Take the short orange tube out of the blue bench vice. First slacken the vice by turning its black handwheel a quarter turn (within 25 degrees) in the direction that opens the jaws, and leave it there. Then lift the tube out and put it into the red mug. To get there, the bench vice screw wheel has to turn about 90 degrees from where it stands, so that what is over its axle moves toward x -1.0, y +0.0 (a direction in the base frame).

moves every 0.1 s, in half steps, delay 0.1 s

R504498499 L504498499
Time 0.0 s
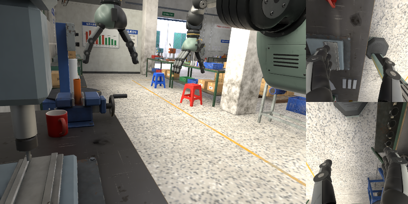C515 R545522484501600499407500463126t500425645i523574647m500574647r477574647e617431463 L469507401500600500593500536126t500576645i523426647m500426647r477426647e489415329

R504502499 L504502499
R504514499e496518499 L502512499e498514505
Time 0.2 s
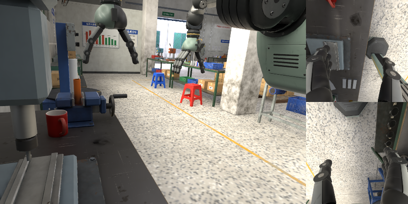C515 R545522484501600499407500463126t500425645i523574647m500574647r477574647e616431463 L469507401500600500593500536126t500576645i523426647m500426647r477426647e488416329

R503528497e495532498 L501526497e499530504
R503540497e495544498 L504540499e499542503
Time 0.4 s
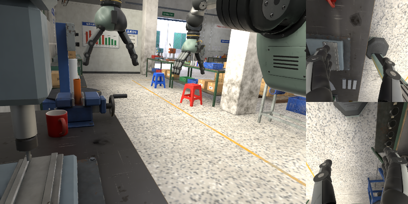C515 R545525484501600499407500463126t500425645i523574647m500574647r477574647e616434463 L469510401500600500593500536126t500576645i523426647m500426647r477426647e488419329

R502548499e496550501 L504548499e495546504
R502548499e494550502 L504548499e493546504
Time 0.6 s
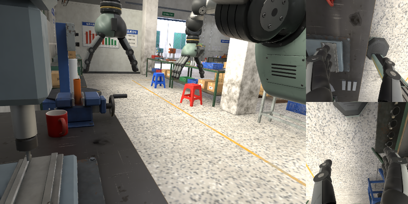C515 R545531484501600499407500463126t500425645i523574647m500574647r477574647e616439463 L469515401500600500593500536126t500576645i523426647m500426647r477426647e488424329

R504542499e496546499 L504542499e497542503
R504542499e496544499 L503540497e498542505
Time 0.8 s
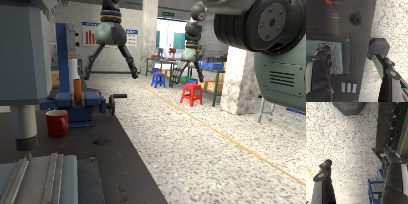C515 R545536484501600499407501463126t500425645i523574647m500574647r477574647e616444464 L469521401500600500593500536126t500576645i523426647m500426647r477426647e488428329

R504538499e497542499 L503536497e499540504
R503538497e495542498 L502538499e498540505
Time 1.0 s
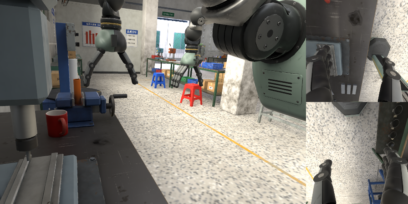C515 R545540484501600499407500463126t500425645i523574647m500574647r477574647e616449464 L469525401500600500593500536126t500576645i523426647m500426647r477426647e488433329

R503538497e495542498 L502538499e498542505
R504538499e495542498 L504538499e499540504
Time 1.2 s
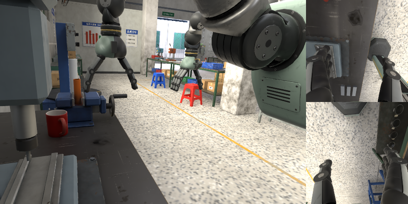C515 R545545484501600499407500463126t500425645i523574647m500574647r477574647e616453464 L469530401500600500593500536126t500576645i523426647m500426647r477426647e488437330

R502538499e496542499 L504538499e499540504
R504538499e496542499 L504536499e499540504
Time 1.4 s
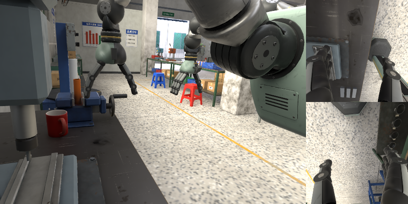C515 R545549484501600499407500463126t500425645i523574647m500574647r477574647e616458464 L469534401500600500593500536126t500576645i523426647m500426647r477426647e488442330

R504532499e497540497 L502530499e501538504
R504522499e496532495 L501522497e503532503
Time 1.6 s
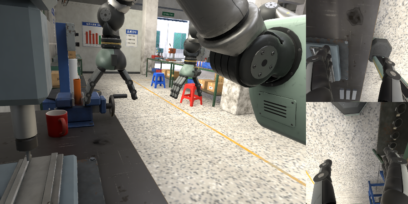C515 R545553484501600499407500463126t500425645i523574647m500574647r477574647e616462463 L469538401500600500593500536126t500576645i523426647m500426647r477426647e488446330

hold
L504500499
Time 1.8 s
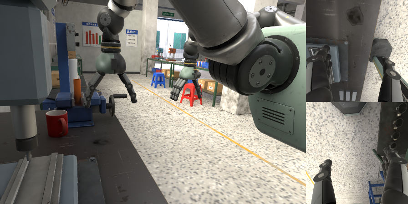C515 R545554484501600499407500463126t500425645i523574647m500574647r477574647e616463463 L469539401500600500593500536126t500576645i523426647m500426647r477426647e489448329

hold
hold
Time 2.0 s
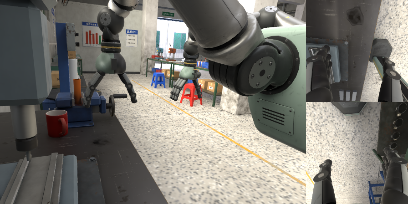C515 R545554484501600499407500463126t500425645i523574647m500574647r477574647e616463463 L469539401500600500593500536126t500576645i523426647m500426647r477426647e489448329

hold
R494500502498504505500t500501500i500499500m500499500r500499500
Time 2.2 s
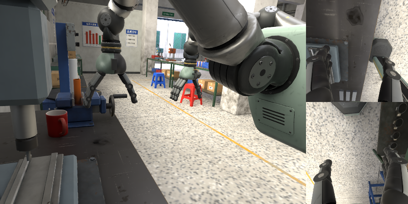C515 R545554484501600499407500463126t500425645i523574647m500574647r477574647e616463463 L469539401500600500593500536126t500576645i523426647m500426647r477426647e489448329

R484500503495508510500t500505500i500495500m500495500r500495500
R473500507491514516500t500508500i500492500m500492500r500492500
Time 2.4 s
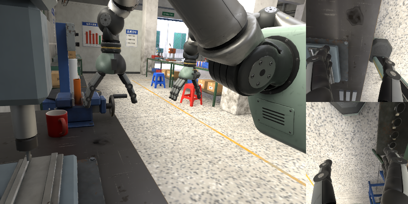C515 R543554485497600497406497466126t500426645i523572647m500572647r477572647e617465464 L469539401500600500593500536126t500576645i523426647m500426647r477426647e489448329

R463500510487520524500t500510500i500490500m500490500r500490500
R458500512486522526500t500510499i500490499m500490499r500490499
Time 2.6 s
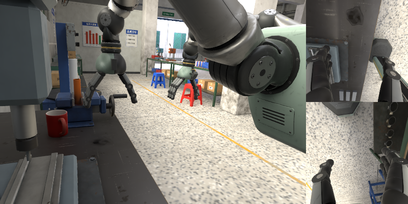C515 R539554486489599493405488473115t500432645i523565647m500565647r477565647e619468467 L469539401500600500593500536126t500576645i523426647m500426647r477426647e489448329

R458502512486522526500t500508500i500489500m500489500r500489500
R457502511486522526500t500507500i500489500m500489500r500489500
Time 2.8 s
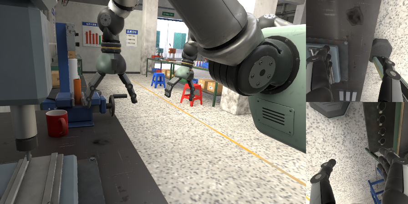C515 R534555487479597489404478482103t500438645i523559647m500559647r477559647e621472470 L469539401500600500593500536126t500576645i523426647m500426647r477426647e489448329

R457500511486522526500t500506500i500489500m500489500r500489500
R457500511486524526500t500507500i500489500m500489500r500489500
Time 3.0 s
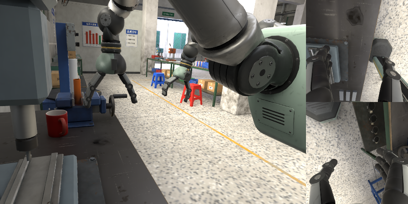C515 R528555488469594486406468491093t500441646i523552647m500552647r477552647e623476473 L469539401500600500593500536126t500576645i523426647m500426647r477426647e489448329

R457502511486524526500t500507500i500489500m500489500r500489500
R458502512486522526500t500508499i500488500m500488500r500488500
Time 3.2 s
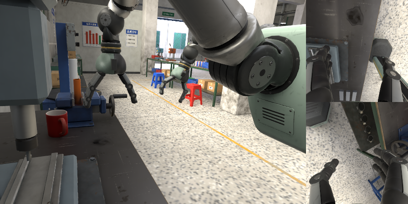C515 R523555490460590484409459502083t500444646i523546647m500546647r477546647e625480476 L469539401500600500593500536126t500576645i523426647m500426647r477426647e489448329

R458500512486522526500t500509499i500489500m500489500r500489500
R457500511486522526500t500510500i500495500m500495500r500495500
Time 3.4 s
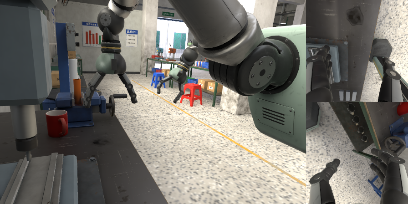C515 R518555491450585483413451512072t500449645i523539647m500539647r477539647e627485478 L469539401500600500593500536126t500576645i523426647m500426647r477426647e489448329

R456502509486522528500t500510500i500496500m500496500r500496500
R456502509486522528500t500510500
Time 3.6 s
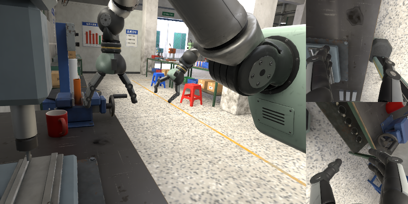C515 R513556492441579484420444521065t500454645i523537647m500537647r477537647e628491480 L469539401500600500593500536126t500576645i523426647m500426647r477426647e489448329

R456502509486522526500t500499500i500499500m500499500r500499500
R457502511486524526500t500507499i500494499m500494499r500494499
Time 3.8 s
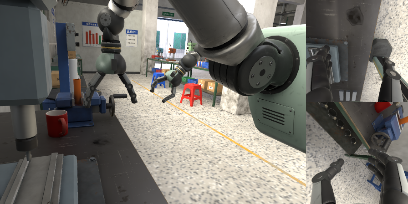C515 R507556493432572485427439531060t500458645i523536647m500536647r477536647e629497481 L469539401500600500593500536126t500576645i523426647m500426647r477426647e489448329

R457502511486524526500t500501500i500499500m500499500r500499500
R456502509488522527500t500505500e501552502
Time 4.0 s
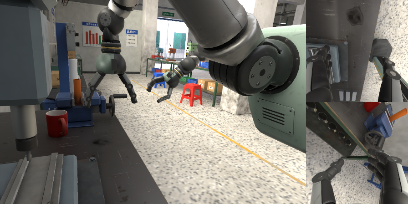C515 R502556495425565488437434541055t500460645i523533646m500533646r477533646e630503481 L469539401500600500593500536126t500576645i523426647m500426647r477426647e489448329

R456502509488522527500t500505500i500499500m500499500r500499500e497550499
R455502509486522526500t500503500i500501500m500501500r500501500
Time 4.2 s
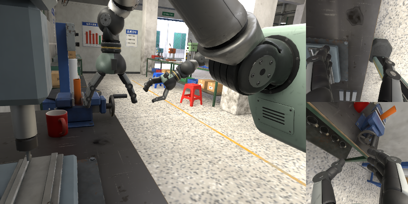C515 R497556496418556491447430549055t500461645i523534647m500534647r477534647e630508481 L469539401500600500593500536126t500576645i523426647m500426647r477426647e488448329

R456502509486522526500i500501500m500501500r500501500
R456502509486522526500
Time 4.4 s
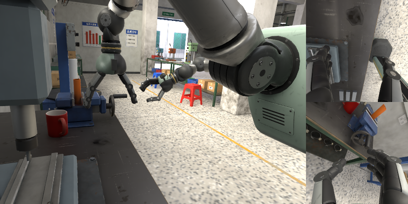C515 R491557497413548495458429557053t500463645i523534647m500534647r477534647e629514480 L469539401500600500593500536126t500576645i523426647m500426647r477426647e489448329

R456504509486522526500
R456502509488522525500
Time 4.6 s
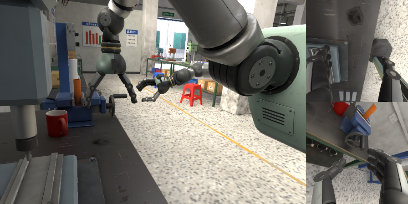C515 R486557499408540500469429564054t500463645i523534647m500534647r477534647e627520479 L469539401500600500593500536126t500576645i523426647m500426647r477426647e489448329

R458502506488522525500
R468500505490518520500
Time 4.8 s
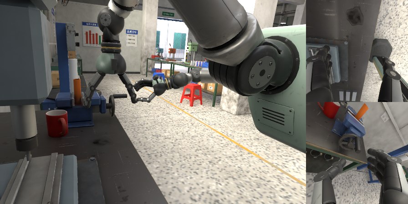C515 R481557499405532506481430569054t500463645i523534647m500534647r477534647e624526476 L469539401500600500593500536126t500576645i523426647m500426647r477426647e489448329

R480500505492512513500
R492496501496506508500
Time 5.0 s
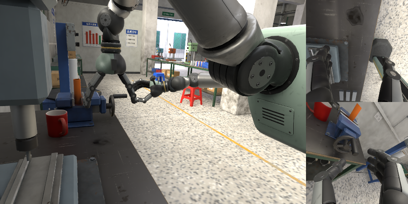C515 R478557500404527510488432572054t500463645i523534647m500534647r477534647e622529474 L469539401500600500593500536126t500576645i523426647m500426647r477426647e489448329

hold
hold
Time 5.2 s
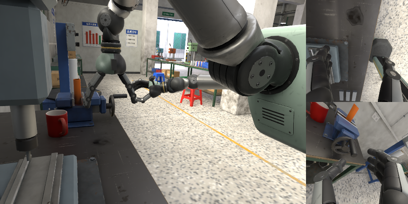C515 R478557500404526510489432573054t500463645i523534647m500534647r477534647e622530474 L469539401500600500593500536126t500576645i523426647m500426647r477426647e489448329

hold
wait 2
R504498499
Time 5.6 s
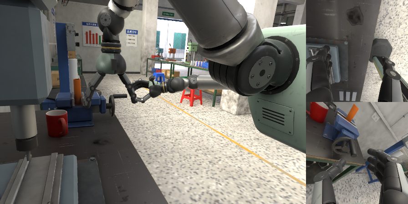C515 R478557500404526510489432572054t500463645i523534647m500534647r477534647e622530474 L469539401500600500593500536126t500576645i523426647m500426647r477426647e489448329

R506496498
hold
hold
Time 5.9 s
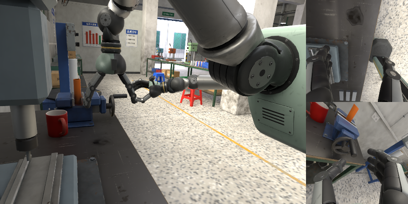C515 R478557500404526510489432572054t500463645i523534647m500534647r477534647e622530474 L469539401500600500593500536126t500576645i523426647m500426647r477426647e489448329

hold
R495500498t500504500i500496500m500496500r500496500 Lt500496500i500504500m500504500r500504500
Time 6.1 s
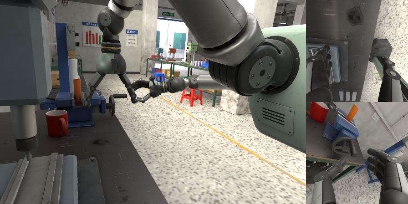C515 R478557500404526510489432572054t500463645i523534647m500534647r477534647e622530474 L469539401500600500593500536126t500576645i523426647m500426647r477426647e489448329

R488502496t500505500i500495500m500495500r500495500 Lt500493500i500507500m500507500r500507500
R478506491t500505500i500495500m500495500r500495500 Lt500490500i500510500m500510500r500510500
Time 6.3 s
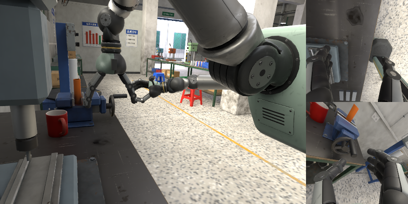C515 R477558500404526510489432572049t500465645i523532647m500532647r477532647e620530473 L469539401500600500593500536124t500572645i523430647m500430647r477430647e489448329

R469508490t500505500i500495500m500495500r500495500 Lt500490500i500510500m500510500r500510500
R464508489t500505500i500495500m500495500r500495500 Lt500491500i500510500m500510500r500510500
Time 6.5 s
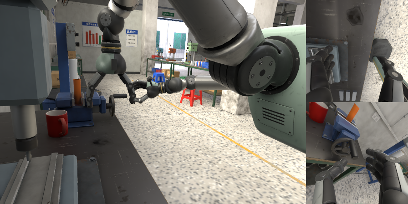C515 R473559499404526510489432572044t500467645i523529647m500529647r477529647e616530471 L469539401500600500593500536112t500566645i523437647m500437647r477437647e489448329

R464508489t500505500i500495500m500495500r500495500 Lt500492500i500511500m500511500r500511500
R471508491t500505500i500495500m500495500r500495500 Lt500494500i500511500m500511500r500511500
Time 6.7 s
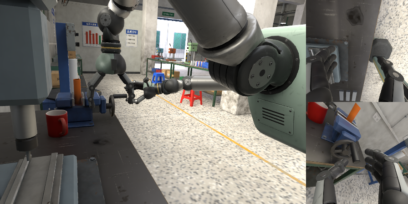C515 R469560498404526510489432572039t500470645i523526647m500526647r477526647e611530468 L469539401500600500593500536101t500561646i523443647m500443647r477443647e489448329

R481504494t500505500i500495500m500495500r500495500 Lt500494500i500511500m500511500r500511500
R488502496t500505500i500495500m500495500r500495500 Lt500493500i500511500m500511500r500511500
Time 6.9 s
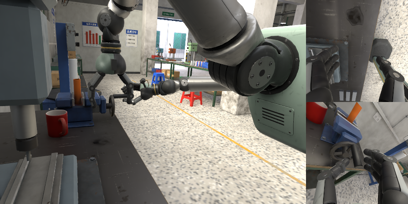C515 R466561497404526510489432572033t500473645i523524647m500524647r477524647e608529465 L469539401500600500593500536091t500558646i523449647m500449647r477449647e489448329

R492500496t500505500i500495500m500495500r500495500 L502494499t500492499i500511500m500511500r500511500
Rt500505500i500495500m500495500r500495500 L499480503503496503500t500491499i500505500m500505500r500505500
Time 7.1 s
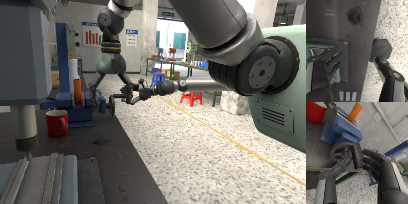C515 R465561497404526510489432572028t500475645i523521647m500521647r477521647e606529464 L469539401500600500593500536081t500554646i523456647m500456647r477456647e489448329

R503498497503500501500t500505500i500495500m500495500r500495500 L495466510506492506500t500491500i500505500m500505500r500505500
R506498494511498501500t500505500i500495500m500498500r500495500 L481456532509486508500t500490500i500504500m500504500r500504500
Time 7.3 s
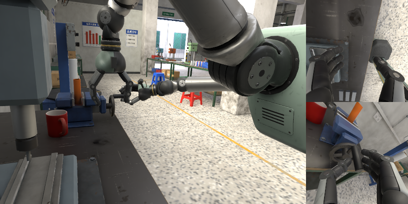C515 R465561497404526511489431572023t500478645i523518647m500519647r477518647e606529464 L468536402498600502592501539074t500550645i523458647m500458647r477458647e490447328

R509498489518496498500t500505500i500495500m500500499r500495500e504492507 L467454552512482511500t500490500
R507500485527492497500t500505500i500495500m500500499r500495500e507490508 L454464569513478513500t500493499i500505499m500505499r500505499
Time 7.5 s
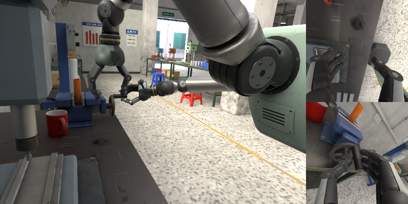C515 R465561496404526511488427567022t500481645i523515647m500520647r477516647e607529465 L464531408494600506589502545065t500544645i523461647m500461647r477461647e490445331

R509502482533490497500t500505500i500495500r500499500e510488509 L449474574513478514500t500501500i500501500m500501500r500501500
R509502478535490497500t500505500i500495500r500499499e505494509 L448484577515478514500t500499500
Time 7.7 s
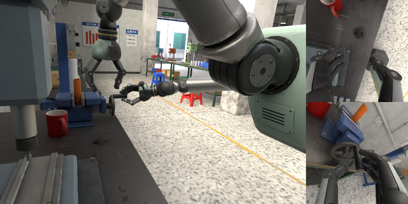C515 R466562495404525511485420557021t500483645i523512647m500522647r477517648e608528466 L458528416489599510585504552061t500541645i523463646m500463646r477463646e489444337

R511502475535490497500t500505500i500495500m500498500e509494508 L446488578515478514500t500498500
R508504474535490497500t500505500i500495500m500498500 L446492576515478514500
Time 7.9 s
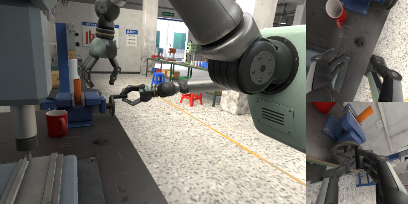C515 R467562493404525511482413546018t500486645i523510647m500522647r477517648e610527468 L452527425483598514580505559062t500542645i523462647m500462647r477462647e488444343

R507506477535490497500t500505500i500494500 L446496578515478514500
R507508478535490497500t500505500i500496500m500498499 L448498577516478516500e475520563
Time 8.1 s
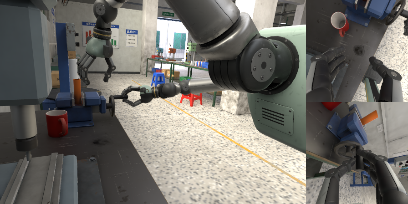C515 R468563492404525511480408534016t500489645i523507647m500523647r477518648e611526468 L446527434478596517575506566061t500540645i523462647m500462647r477462647e487444349

R507510478535490497500t500505500 L447498580516478516500e477524567
R506512481534490495500t500506497i500497498m500494498r500494498 L446498578515478514500e486518570
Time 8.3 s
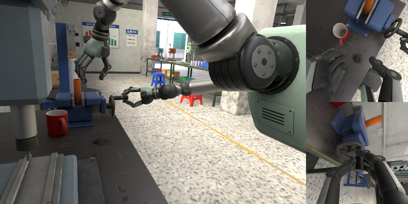C515 R468564490404525511478405521015t500490645i523505647m500523647r477519648e611525469 L440527443471594520569506572060t500540645i523462647m500462647r477462647e484447356

R505512479534490495500t500517490i500491495m500486496r500486495 L446496578516478516500e485524573
R504514482537490496500t500527482i500485492m500479493r500479492 L444496578516478516500e486528575
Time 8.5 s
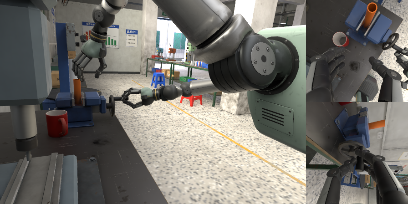C515 R469565489404525511475403508013t500492644i523502645m500523647r477518647e611524470 L434527452465591522562505578060t500540645i523462647m500462647r477462647e483449364

R504516482537488496500t500528480i500486492m500478492r500478491 L444498578516478516500e487534579
R502518482534488495500t500527482i500491495m500477492r500478491 L448498575513480514500e496530580
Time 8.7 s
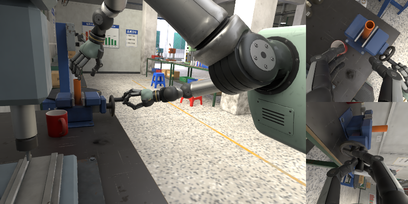C515 R469567488404524511475403493011t500494643i523492640m500523647r477518647e611523470 L428527461458588524555503583060t500540645i523462647m500462647r477462647e482452372

R503520484533490493500t500526482i500497498 L452498569513480513500e499532578
R501522485533490493500 L461496558513484513500e499532564
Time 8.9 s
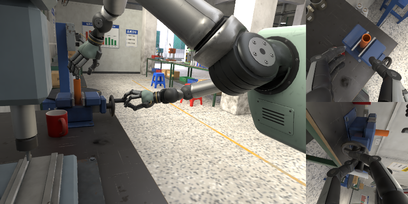C515 R470568487404524511474405481011t500494643i523489638m500523647r477517647e611523470 L423527469453585525549502587060t500540645i523462647m500462647r477462647e482455380

R500524487535488492500i500500501 L473498539510488509500e501524546
R498526488535488492500 L487496517e501514527
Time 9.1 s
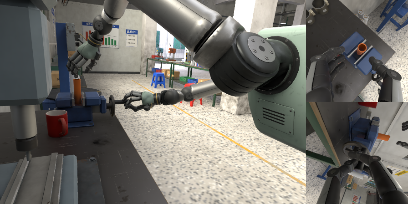C515 R470570487403523511474409468012t500494643i523489638m500524647r477517646e610522469 L419527473449582525545500589060t500540645i523462647m500462647r477462647e482457385

R497528491533490491500 L498498505
R496526493530492490500r500481494 L499500498
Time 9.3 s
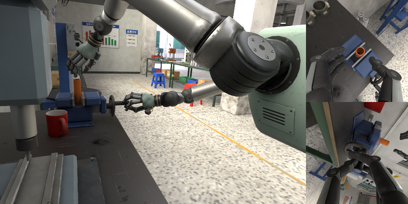C515 R471572486403523510475414456013t500493644i523489639m500524647r477516645e609522469 L419527474448582525544500590060t500540645i523462647m500462647r477462647e482458385

R494524496524494490500
R492518496514496491500
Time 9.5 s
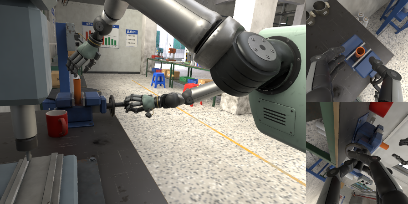C515 R471573486403523510475419447013t500492644i523489639m500524646r477516645e609522468 L419527474448582526544500590060t500540645i523462647m500462647r477462647e482458385

R493512498506498492500
Rt500528481r500483495 L500500500
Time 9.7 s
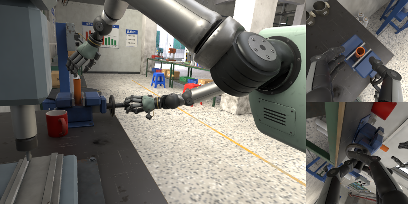C515 R471573486403522510476420445014t500492644i523489639m500524646r477516645e609523468 L419527474448582526544500590060t500540645i523462647m500462647r477462647e482458385

hold
R493510498 L500500500t500498500i500502500m500502500r500502500
R492514496508500491500 L497506503t500495500i500505500m500505500r500505500
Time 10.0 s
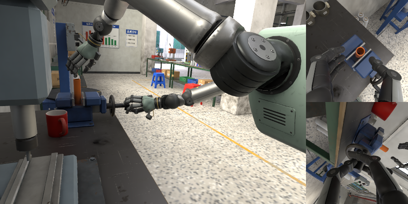C515 R471573486403522510476420445014t500492644i523489639m500524646r477516645e609523468 L419527474448582526544500590060t500540645i523462647m500462647r477462647e482458385

R492518496514498491500 L494516506t500491500i500509500m500509500r500509500
R492520496518496492500e487508487 L489528510t500489500i500511500m500511500r500511500
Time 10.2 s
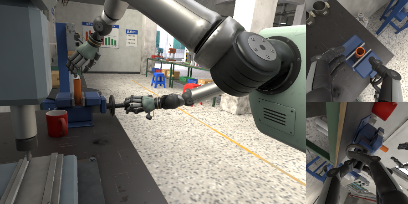C515 R471574486403522510476422442014t500492644i523489639m500524646r477515645e608523468 L419528475448582526544500590055t500538645i523465647m500465647r477465647e482459387

R492520496520496491500e487508487 L486534513t500488500i500512500m500512500r500512500
R492520496520496489500t500529479r500484495e485506488 L482538517t500495500i500503500m500503500r500503500
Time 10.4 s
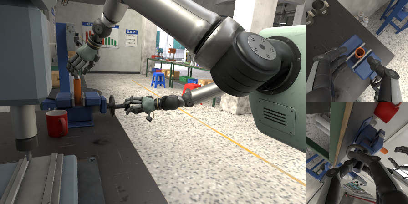C515 R471575486403522510477426437014t500492645i523489639m500523646r477515645e608524467 L417531476449582525544500590043t500532645i523471647m500471647r477471647e481461389

R492518496518496490500e485504488 L482538517t500490498i500505499m500505499r500505499
Re486502490 L487532513t500499500i500502500m500502500r500502500
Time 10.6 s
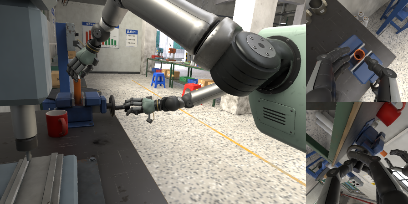C515 R471577486403522510477431431014t500491645i523489639m500523646r477515645e608525467 L415535478449582525544500590035t500527645i523475647m500475647r477475647e481464392

L492524507t500498500
Rt500531479r500485497 L493514504t500487496i500508498m500508498r500508498
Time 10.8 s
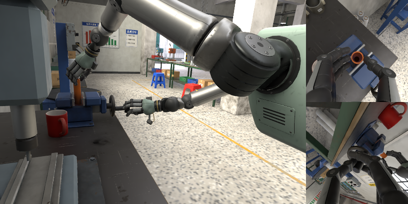C515 R471577486403522509478433429014t500491645i523489639m500523646r477515645e608525467 L414539479449582525544500590031t500525644i523476647m500476647r477476647e481465393

L497508503t500476491i500513496m500513496r500513496
Lt500476490i500512496m500514496r500512496
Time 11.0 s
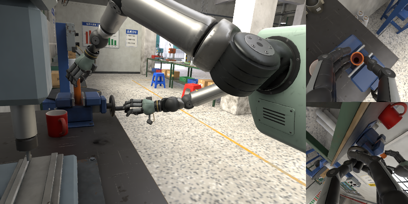C515 R471577486403522509478433429014t500491645i523489639m500523646r477516645e608525467 L413540480449582526544500590027t500522644i523480646m500477647r477480646e481466394

Lt500482493i500508498m500516495r500508498
Lt500486495i500504499m500513497r500506499
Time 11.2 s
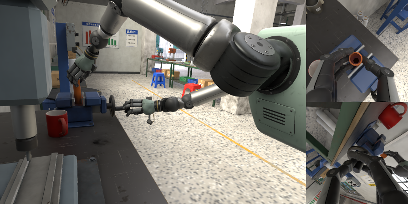C515 R471577486403522509478433429014t500491645i523489639m500523646r477516645e608525467 L414540480448582526544500590026t500519643i523484645m500475647r477483645e481466394

Lt500489497i500502500m500512498r500505499
L497496499t500491498i500501500m500511498r500503499
L497488499t500493498m500510498r500502499
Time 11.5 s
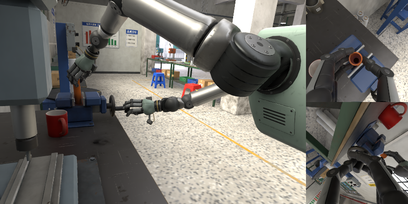C515 R471577486403522509478433429014t500491645i523489639m500523646r477516646e608525467 L414540480448582525544500590027t500520644i523484645m500475647r477483645e481466394

L499472498t500495499i500499500m500508498r500501500
L501458497t500498499m500507498r500499500
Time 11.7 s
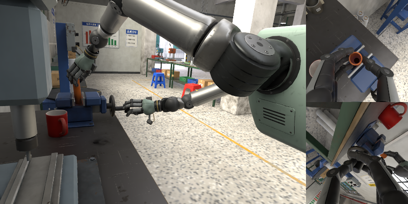C515 R471577486403522509478433429014t500491645i523489639m500523646r477516646e608525467 L413539480449582525544500590027t500520644i523484645m500475647r477484645e482465394

L501442497t500499500i500498501r500497501
L502436499t500500499i500497501m500506499
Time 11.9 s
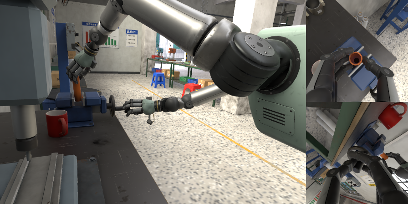C515 R471577486403522509478433429014t500491645i523489639m500523646r477517646e608525467 L413534480449582526544500590028t500521644i523483645m500475647r477483645e483463393

L500446500t500500499m500505499
L500462500t500499500
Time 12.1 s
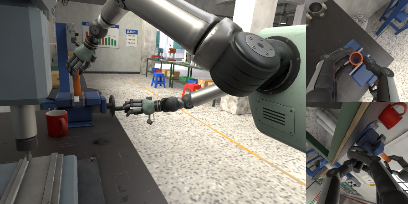C515 R471577486403522509478433429014t500491645i523489639m500523646r477517646e608525467 L413527480449582526544500590028t500522645i523481646m500476647r477482646e485460394

L500478500t500497499i500500499m500506498
L501492497t500493499i500502500m500508498r500502500
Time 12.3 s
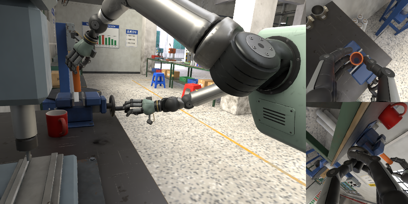C515 R471577486403522509478433429014t500491645i523489639m500523646r477517646e608525467 L413523480449582526545500590029t500523645i523480646m500476647r477481646e485459394

R492506494 Lt500492498i500503499
Lt500492498
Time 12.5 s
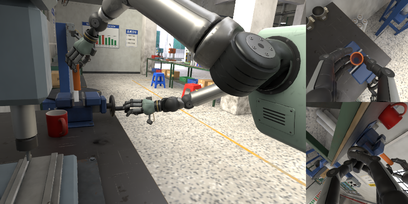C515 R471577486403522509478433429014t500491645i523489639m500523646r477517646e608525467 L413523480449582526544500590028t500522645i523481646m500477647r477482646e485459394

Rt500531478m500477493
Lt500496499m500507498
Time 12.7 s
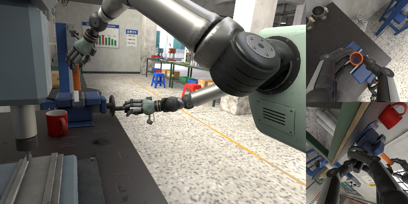C515 R471577486403522509478433429014t500491645i523489639m500523646r477517646e608525467 L413523480449582526544500590027t500521645i523483645m500476647r477483646e485459394

Lt500497499i500499500m500506498r500499500
L501500497t500498500i500499501m500506499
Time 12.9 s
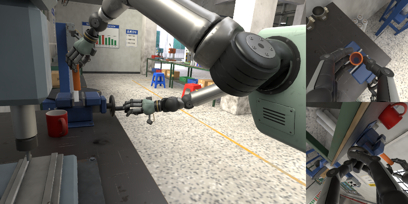C515 R471577486403522509478433429014t500491645i523489639m500523646r477517646e608525467 L413523480449582526544500590028t500522645i523483645m500476647r477483646e485459394

Lt500499500i500498501m500505499r500498500
hold
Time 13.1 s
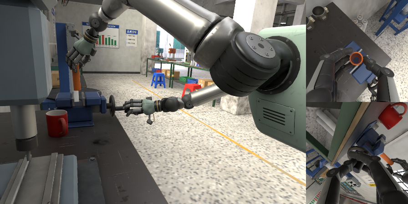C515 R471577486403522509478433429014t500491645i523489639m500523646r477517646e608525467 L413523480449582526544500590028t500522645i523482646m500476647r477482646e485459394

hold
Rt500517490m500488497r500492498 L497500480500494500500t500499499i500499500
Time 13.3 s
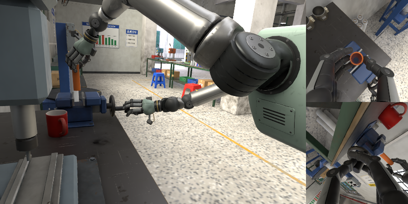C515 R471577486403522509478433429014t500491645i523489639m500523646r477517646e608525467 L413523480449582526544500590028t500523645i523481646m500476647r477481646e485459394

Rt500499500m500499500r500499500 L492500458500488500500m500504499e489502480
Ri500501500m500501500r500501500 L487498431500480500500e482498466
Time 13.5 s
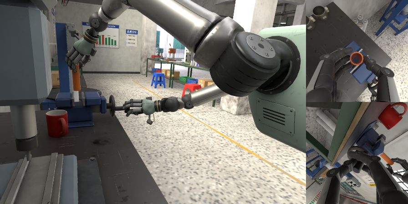C515 R471577486403523509478433429015t500491645i523489639m500523646r477517646e608525467 L413523477448582524542500591029t500523645i523481646m500477647r477481646e484459391

R494504496 L485498412499474498500t500496499m500505499
R501500497t500500499i500502500m500501500r500501500 L485504401499472498500t500493499i500502500m500506499r500502500
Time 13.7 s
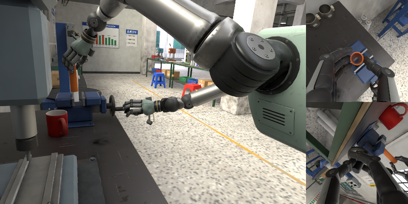C515 R470578485403524509477433429017t500489645i523489639m500524646r477519646e607525466 L411523469446582519534500594029t500524645i523481646m500477647r477481646e482458385

R513500502i500502500m500501500 L488512403500470500500t500492498i500503499m500507498
R523500507t500495499i500506501m500505500r500504500 L486526405498470501500t500493498
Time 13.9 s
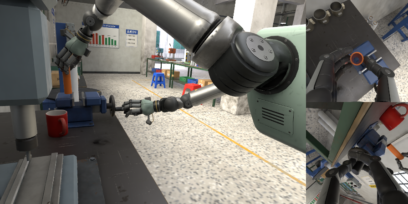C515 R470578485404525510476434429018t500489645i523490639m500525646r477520646e608524467 L408524458445582514523500597028t500522645i523481646m500477647r477482646e480457379

R534498512t500487500i500518505m500509500r500508500 L488536417498472501500t500496499i500501500m500506498
R544498517t500485500i500527506m500511500r500511499 L492538439500478500500t500497499i500499500r500499500
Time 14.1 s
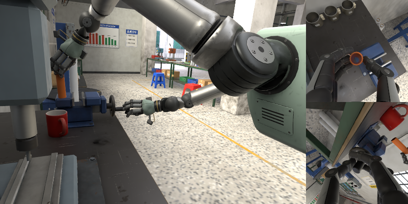C515 R473579486404525510475434429022t500487644i523493639m500527646r477523647e611523469 L406528448443582507513500599027t500522645i523483645m500476647r477483646e478458375

R553496518t500485500i500530505m500512500r500514499 L495532461500484500500t500498500m500506499
R558496520t500487500i500523503m500512500r500512500 L500516481t500499500i500498501m500505499
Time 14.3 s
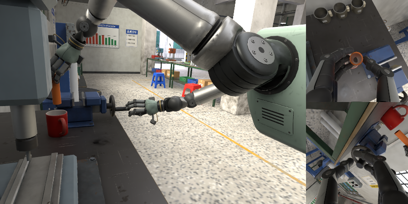C515 R478579488404526510475434429038t500478645i523509644m500534646r477529646e616522473 L405532443443582503505500600028t500522645i523483646m500476647r477483646e477460373

R556496521t500488500i500520502m500512500r500510501e540486524 Lr500499501
R546496516t500491500i500513501m500508500r500505501
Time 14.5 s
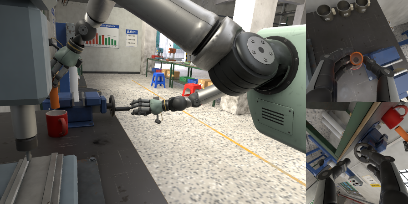C515 R484579491404526510475434429052t500471645i523524646m500541646r477537646e621520476 L405533441443582502503500600028t500523645i523482646m500477647r477482646e476460373

R533496510m500503500r500502500 Lr500499500
R518498504i500504500r500499500 L504498499500498500500t500499499m500504499
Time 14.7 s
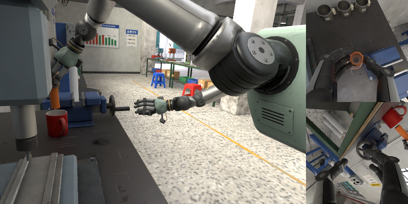C515 R488578493404526510475434429062t500466645i523532646m500546647r477540647e624519478 L405533441443582502503500600028t500523645i523481647m500477647r477481647e476460373

R506498500m500498500r500498500 L504498499
Rm500497500r500497500 Lr500499500
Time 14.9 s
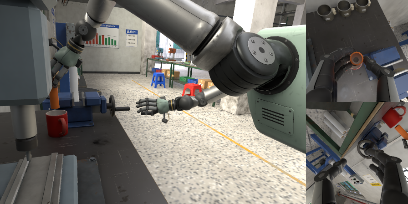C515 R490578493404526510475434429064t500464645i523534646m500546646r477540647e624519478 L405533441443582501502500600029t500523645i523481647m500477647r477481646e477460373

Rm500497500r500497500
Rm500497500r500497500 Lt500496499m500505499r500501500
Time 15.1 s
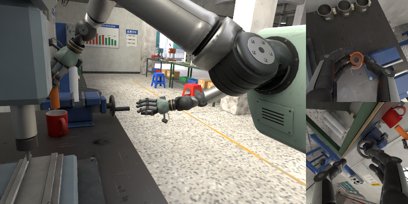C515 R490578493404526510475434429063t500464645i523534646m500544646r477538647e624519478 L405533441443582501502500600029t500524645i523481647m500477647r477481646e477460373

Rm500497500r500497500 Lt500495499i500501500
Rm500497500 L504496499t500494499m500506499r500502500
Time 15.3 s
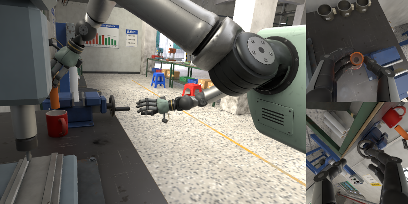C515 R490578493404526510475434429061t500464645i523534646m500543646r477537647e624519478 L405533441443582501502500600028t500523645i523481647m500477647r477481646e477460373

Rm500497500 L506494498t500495499r500501500
Rm500497500 Lt500497499m500505498
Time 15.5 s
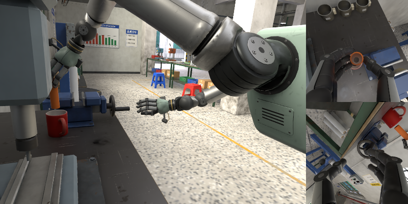C515 R490578493404526510475434429059t500464645i523534646m500541646r477535647e624519478 L405533441443582501502500600028t500522645i523481647m500477647r477482646e477460373

Rm500496500 Lr500499500
Lt500498500i500499500m500505499
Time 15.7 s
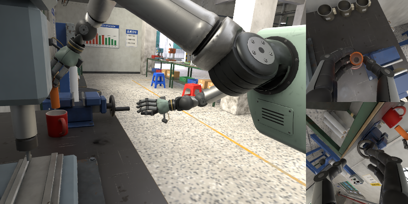C515 R490578493404526510475434429058t500464645i523534646m500539647r477535647e624519478 L405533441443582501502500600028t500523645i523482647m500477647r477482646e477460373

Rm500496500 Lt500498500m500504499
L504502499t500499500r500499500
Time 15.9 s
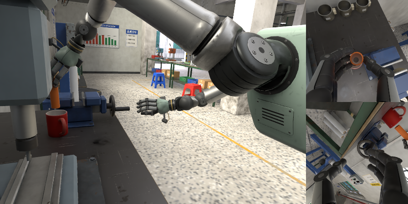C515 R490578493404526510475434429056t500464645i523534646m500537647r477535647e624519478 L405533441443582501502500600028t500523645i523481647m500477647r477481646e477460373

L504514499
L504530499e489520506
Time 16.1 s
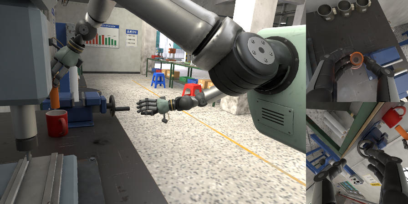C515 R490578493404526510475434429054t500464645i523534646m500536647r477535647e624519478 L405534441443582501502500600029t500523645i523481647m500477647r477481646e476460373

L504546499e485528505
L502558499
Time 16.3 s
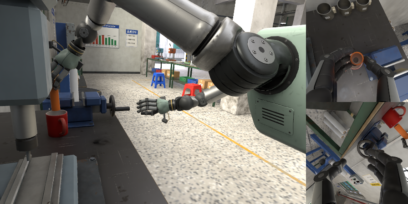C515 R490578493404526510475434429054t500464645i523534646m500535647r477535647e624519478 L405538441443582501502500600029t500524645i523481647m500477647r477481646e475463373

L504566499500502500500
L504564499
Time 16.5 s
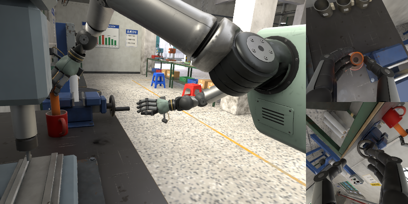C515 R489578493404526510475434429054t500464645i523534646m500535647r477535647e624519478 L405545441443582501502500600029t500524645i523481647m500477647r477481646e473466374

L504558499
L504550499501500502500
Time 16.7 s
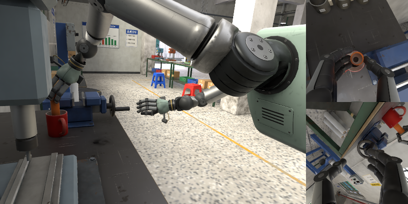C515 R489578493404526510475434429054t500464645i523534646m500535647r477535647e624519478 L405553441443582501503500600029t500524645i523481647m500477647r477481646e472469375

L503536497
L503522497
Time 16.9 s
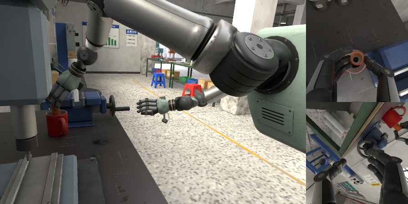C515 R490578493404526510475434429054t500464645i523534646m500535647r477535647e624519478 L405558441443582501503500600029t500524645i523481647m500477647r477481646e472470376

L504512499
L504504499
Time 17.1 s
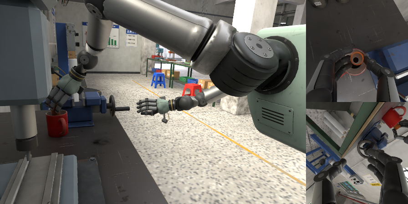C515 R489578493404526510475434429054t500464645i523534646m500535647r477535647e624519478 L405560441442582501503500600029t500524645i523481647m500477647r477481646e471471376

hold
hold
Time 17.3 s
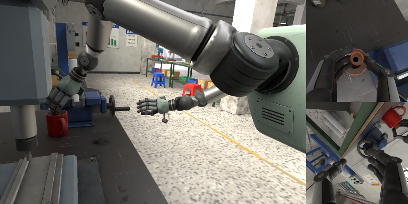C515 R490578493404526510475434429054t500464645i523534646m500535647r477535647e624519478 L405561441442582501503500600028t500524645i523481647m500477647r477481646e471471376

hold
Lm500502500
Lt500499500m500501500
Lt500501500m500499500
Li500499500r500499500
Lt500502500i500498500m500499500r500498500
Lt500502500i500497500m500499500r500497500
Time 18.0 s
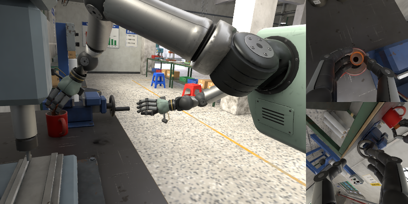C515 R490578493404526510475434429054t500464645i523534646m500535647r477535647e624519478 L405561441443582501503500600031t500525646i523480647m500476647r477480646e471471376

Lt500505500i500495500m500496500r500495500
Lt500507500i500491500m500493500r500492500
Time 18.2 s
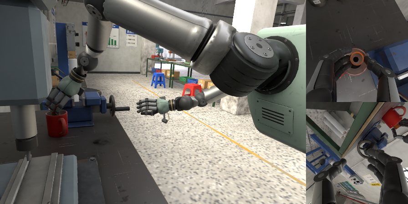C515 R490578493404526510475434429054t500464645i523534646m500535647r477535647e624519478 L405561441443582501503500600033t500526646i523478647m500475647r477478646e471471376

Lt500509499i500489500m500490499r500489500
Lt500509499i500489500m500491499r500489500
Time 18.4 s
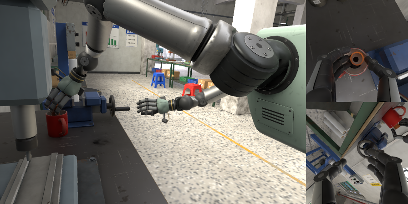C515 R490578493404526510475434429054t500464645i523534646m500535647r477535647e624519478 L405561441443582501503500600043t500531646i523472647m500470647r477472646e471471376

hold
Lm500497500
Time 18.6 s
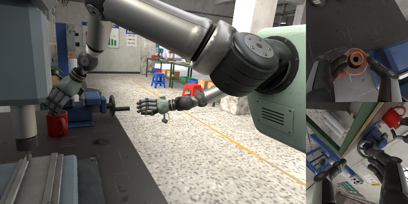C515 R490578493404526510475434429054t500464645i523534646m500535647r477535647e624519478 L405561441443582501503500600052t500535645i523466647m500465646r477467646e471471376

Lr500497500
Lr500496500
Lr500496501
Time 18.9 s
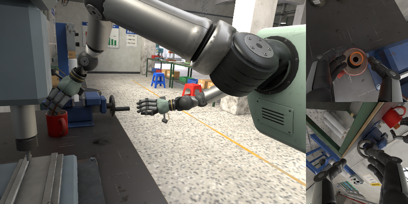C515 R490578493404526510475434429054t500464645i523534646m500535647r477535647e624519478 L405561441443582501503500600055t500537645i523465647m500464646r477467646e471471376

L503494497
L503488497r500496501
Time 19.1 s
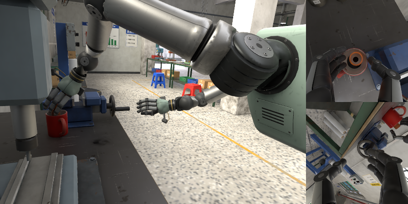C515 R490578493404526510475434429054t500464645i523534646m500535647r477535647e624519478 L405561441442582501503500600055t500537645i523465647m500464646r477465646e471471376

L504478499
L504466499r500499500
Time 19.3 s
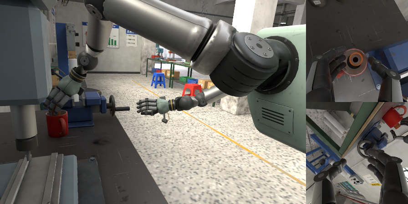C515 R490578493404526510475434429054t500464645i523534646m500535647r477535647e624519478 L405559441443582501503500600055t500537645i523465647m500464646r477463647e472470375

L506452500r500501499
L510440499r500502499
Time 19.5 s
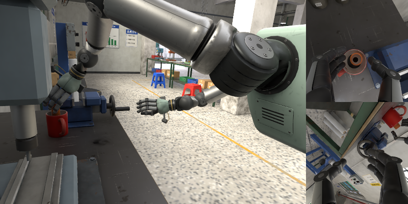C515 R489578493404526510475434429054t500464645i523534646m500535647r477535647e624519478 L405556441443582501503500600055t500537645i523465647m500464646r477463647e472468375

L521430499e509478490
L531428498
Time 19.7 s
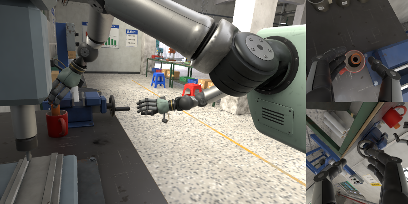C515 R489578493404526510475434429054t500464645i523534646m500535647r477535647e624519478 L407549441442582501503500600055t500537645i523465647m500464646r477464646e473465373

L537434498
L538440500
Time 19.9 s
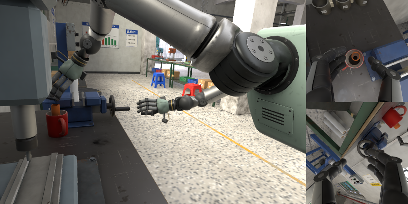C515 R490578493404526510475434429054t500464645i523534646m500535647r477535647e624519478 L410541441442582502503500600055t500537645i523465647m500464646r477464646e475462371

L532454500
L520472497
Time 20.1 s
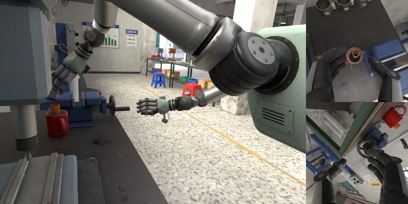C515 R490578493404526510475434429054t500464645i523534646m500535647r477535647e624519478 L414535441442582502503500600055t500537645i523465647m500464646r477464646e476459370

L509488497
hold
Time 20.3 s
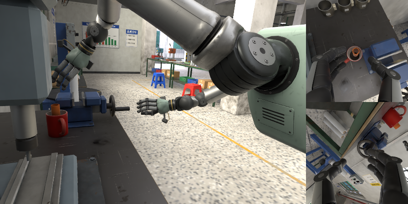C515 R490578493404526510475434429054t500464645i523534646m500535647r477535647e624519478 L415533441442582501503500600055t500537645i523465647m500464646r477464646e477459370

hold
hold
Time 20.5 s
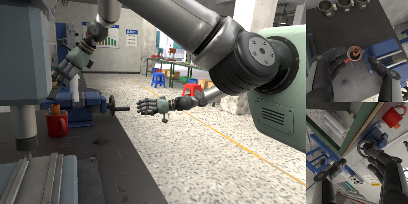C515 R489578493404526510475434429054t500464645i523534646m500535647r477535647e624519478 L415533441443582501503500600055t500537645i523465647m500464646r477464646e477459370

hold
hold
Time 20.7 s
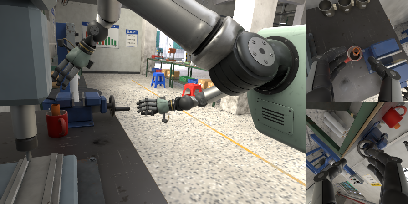C515 R490578493404526510475434429054t500464645i523534646m500535647r477535647e624519478 L415533441443582501503500600055t500537645i523465647m500464646r477464646e477459370

hold
hold
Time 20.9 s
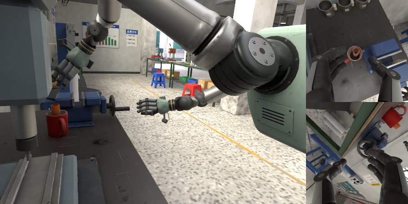C515 R490578493404526510475434429054t500464645i523534646m500535647r477535647e624519478 L415533441443582501503500600055t500537645i523465647m500464646r477464646e477459370

hold
hold
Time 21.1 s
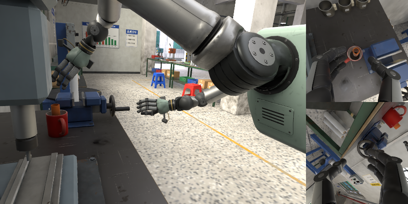C515 R490578493404526510475434429054t500464645i523534646m500535647r477535647e624519478 L415533441443582501503500600055t500537645i523465647m500464646r477464646e477459370

done
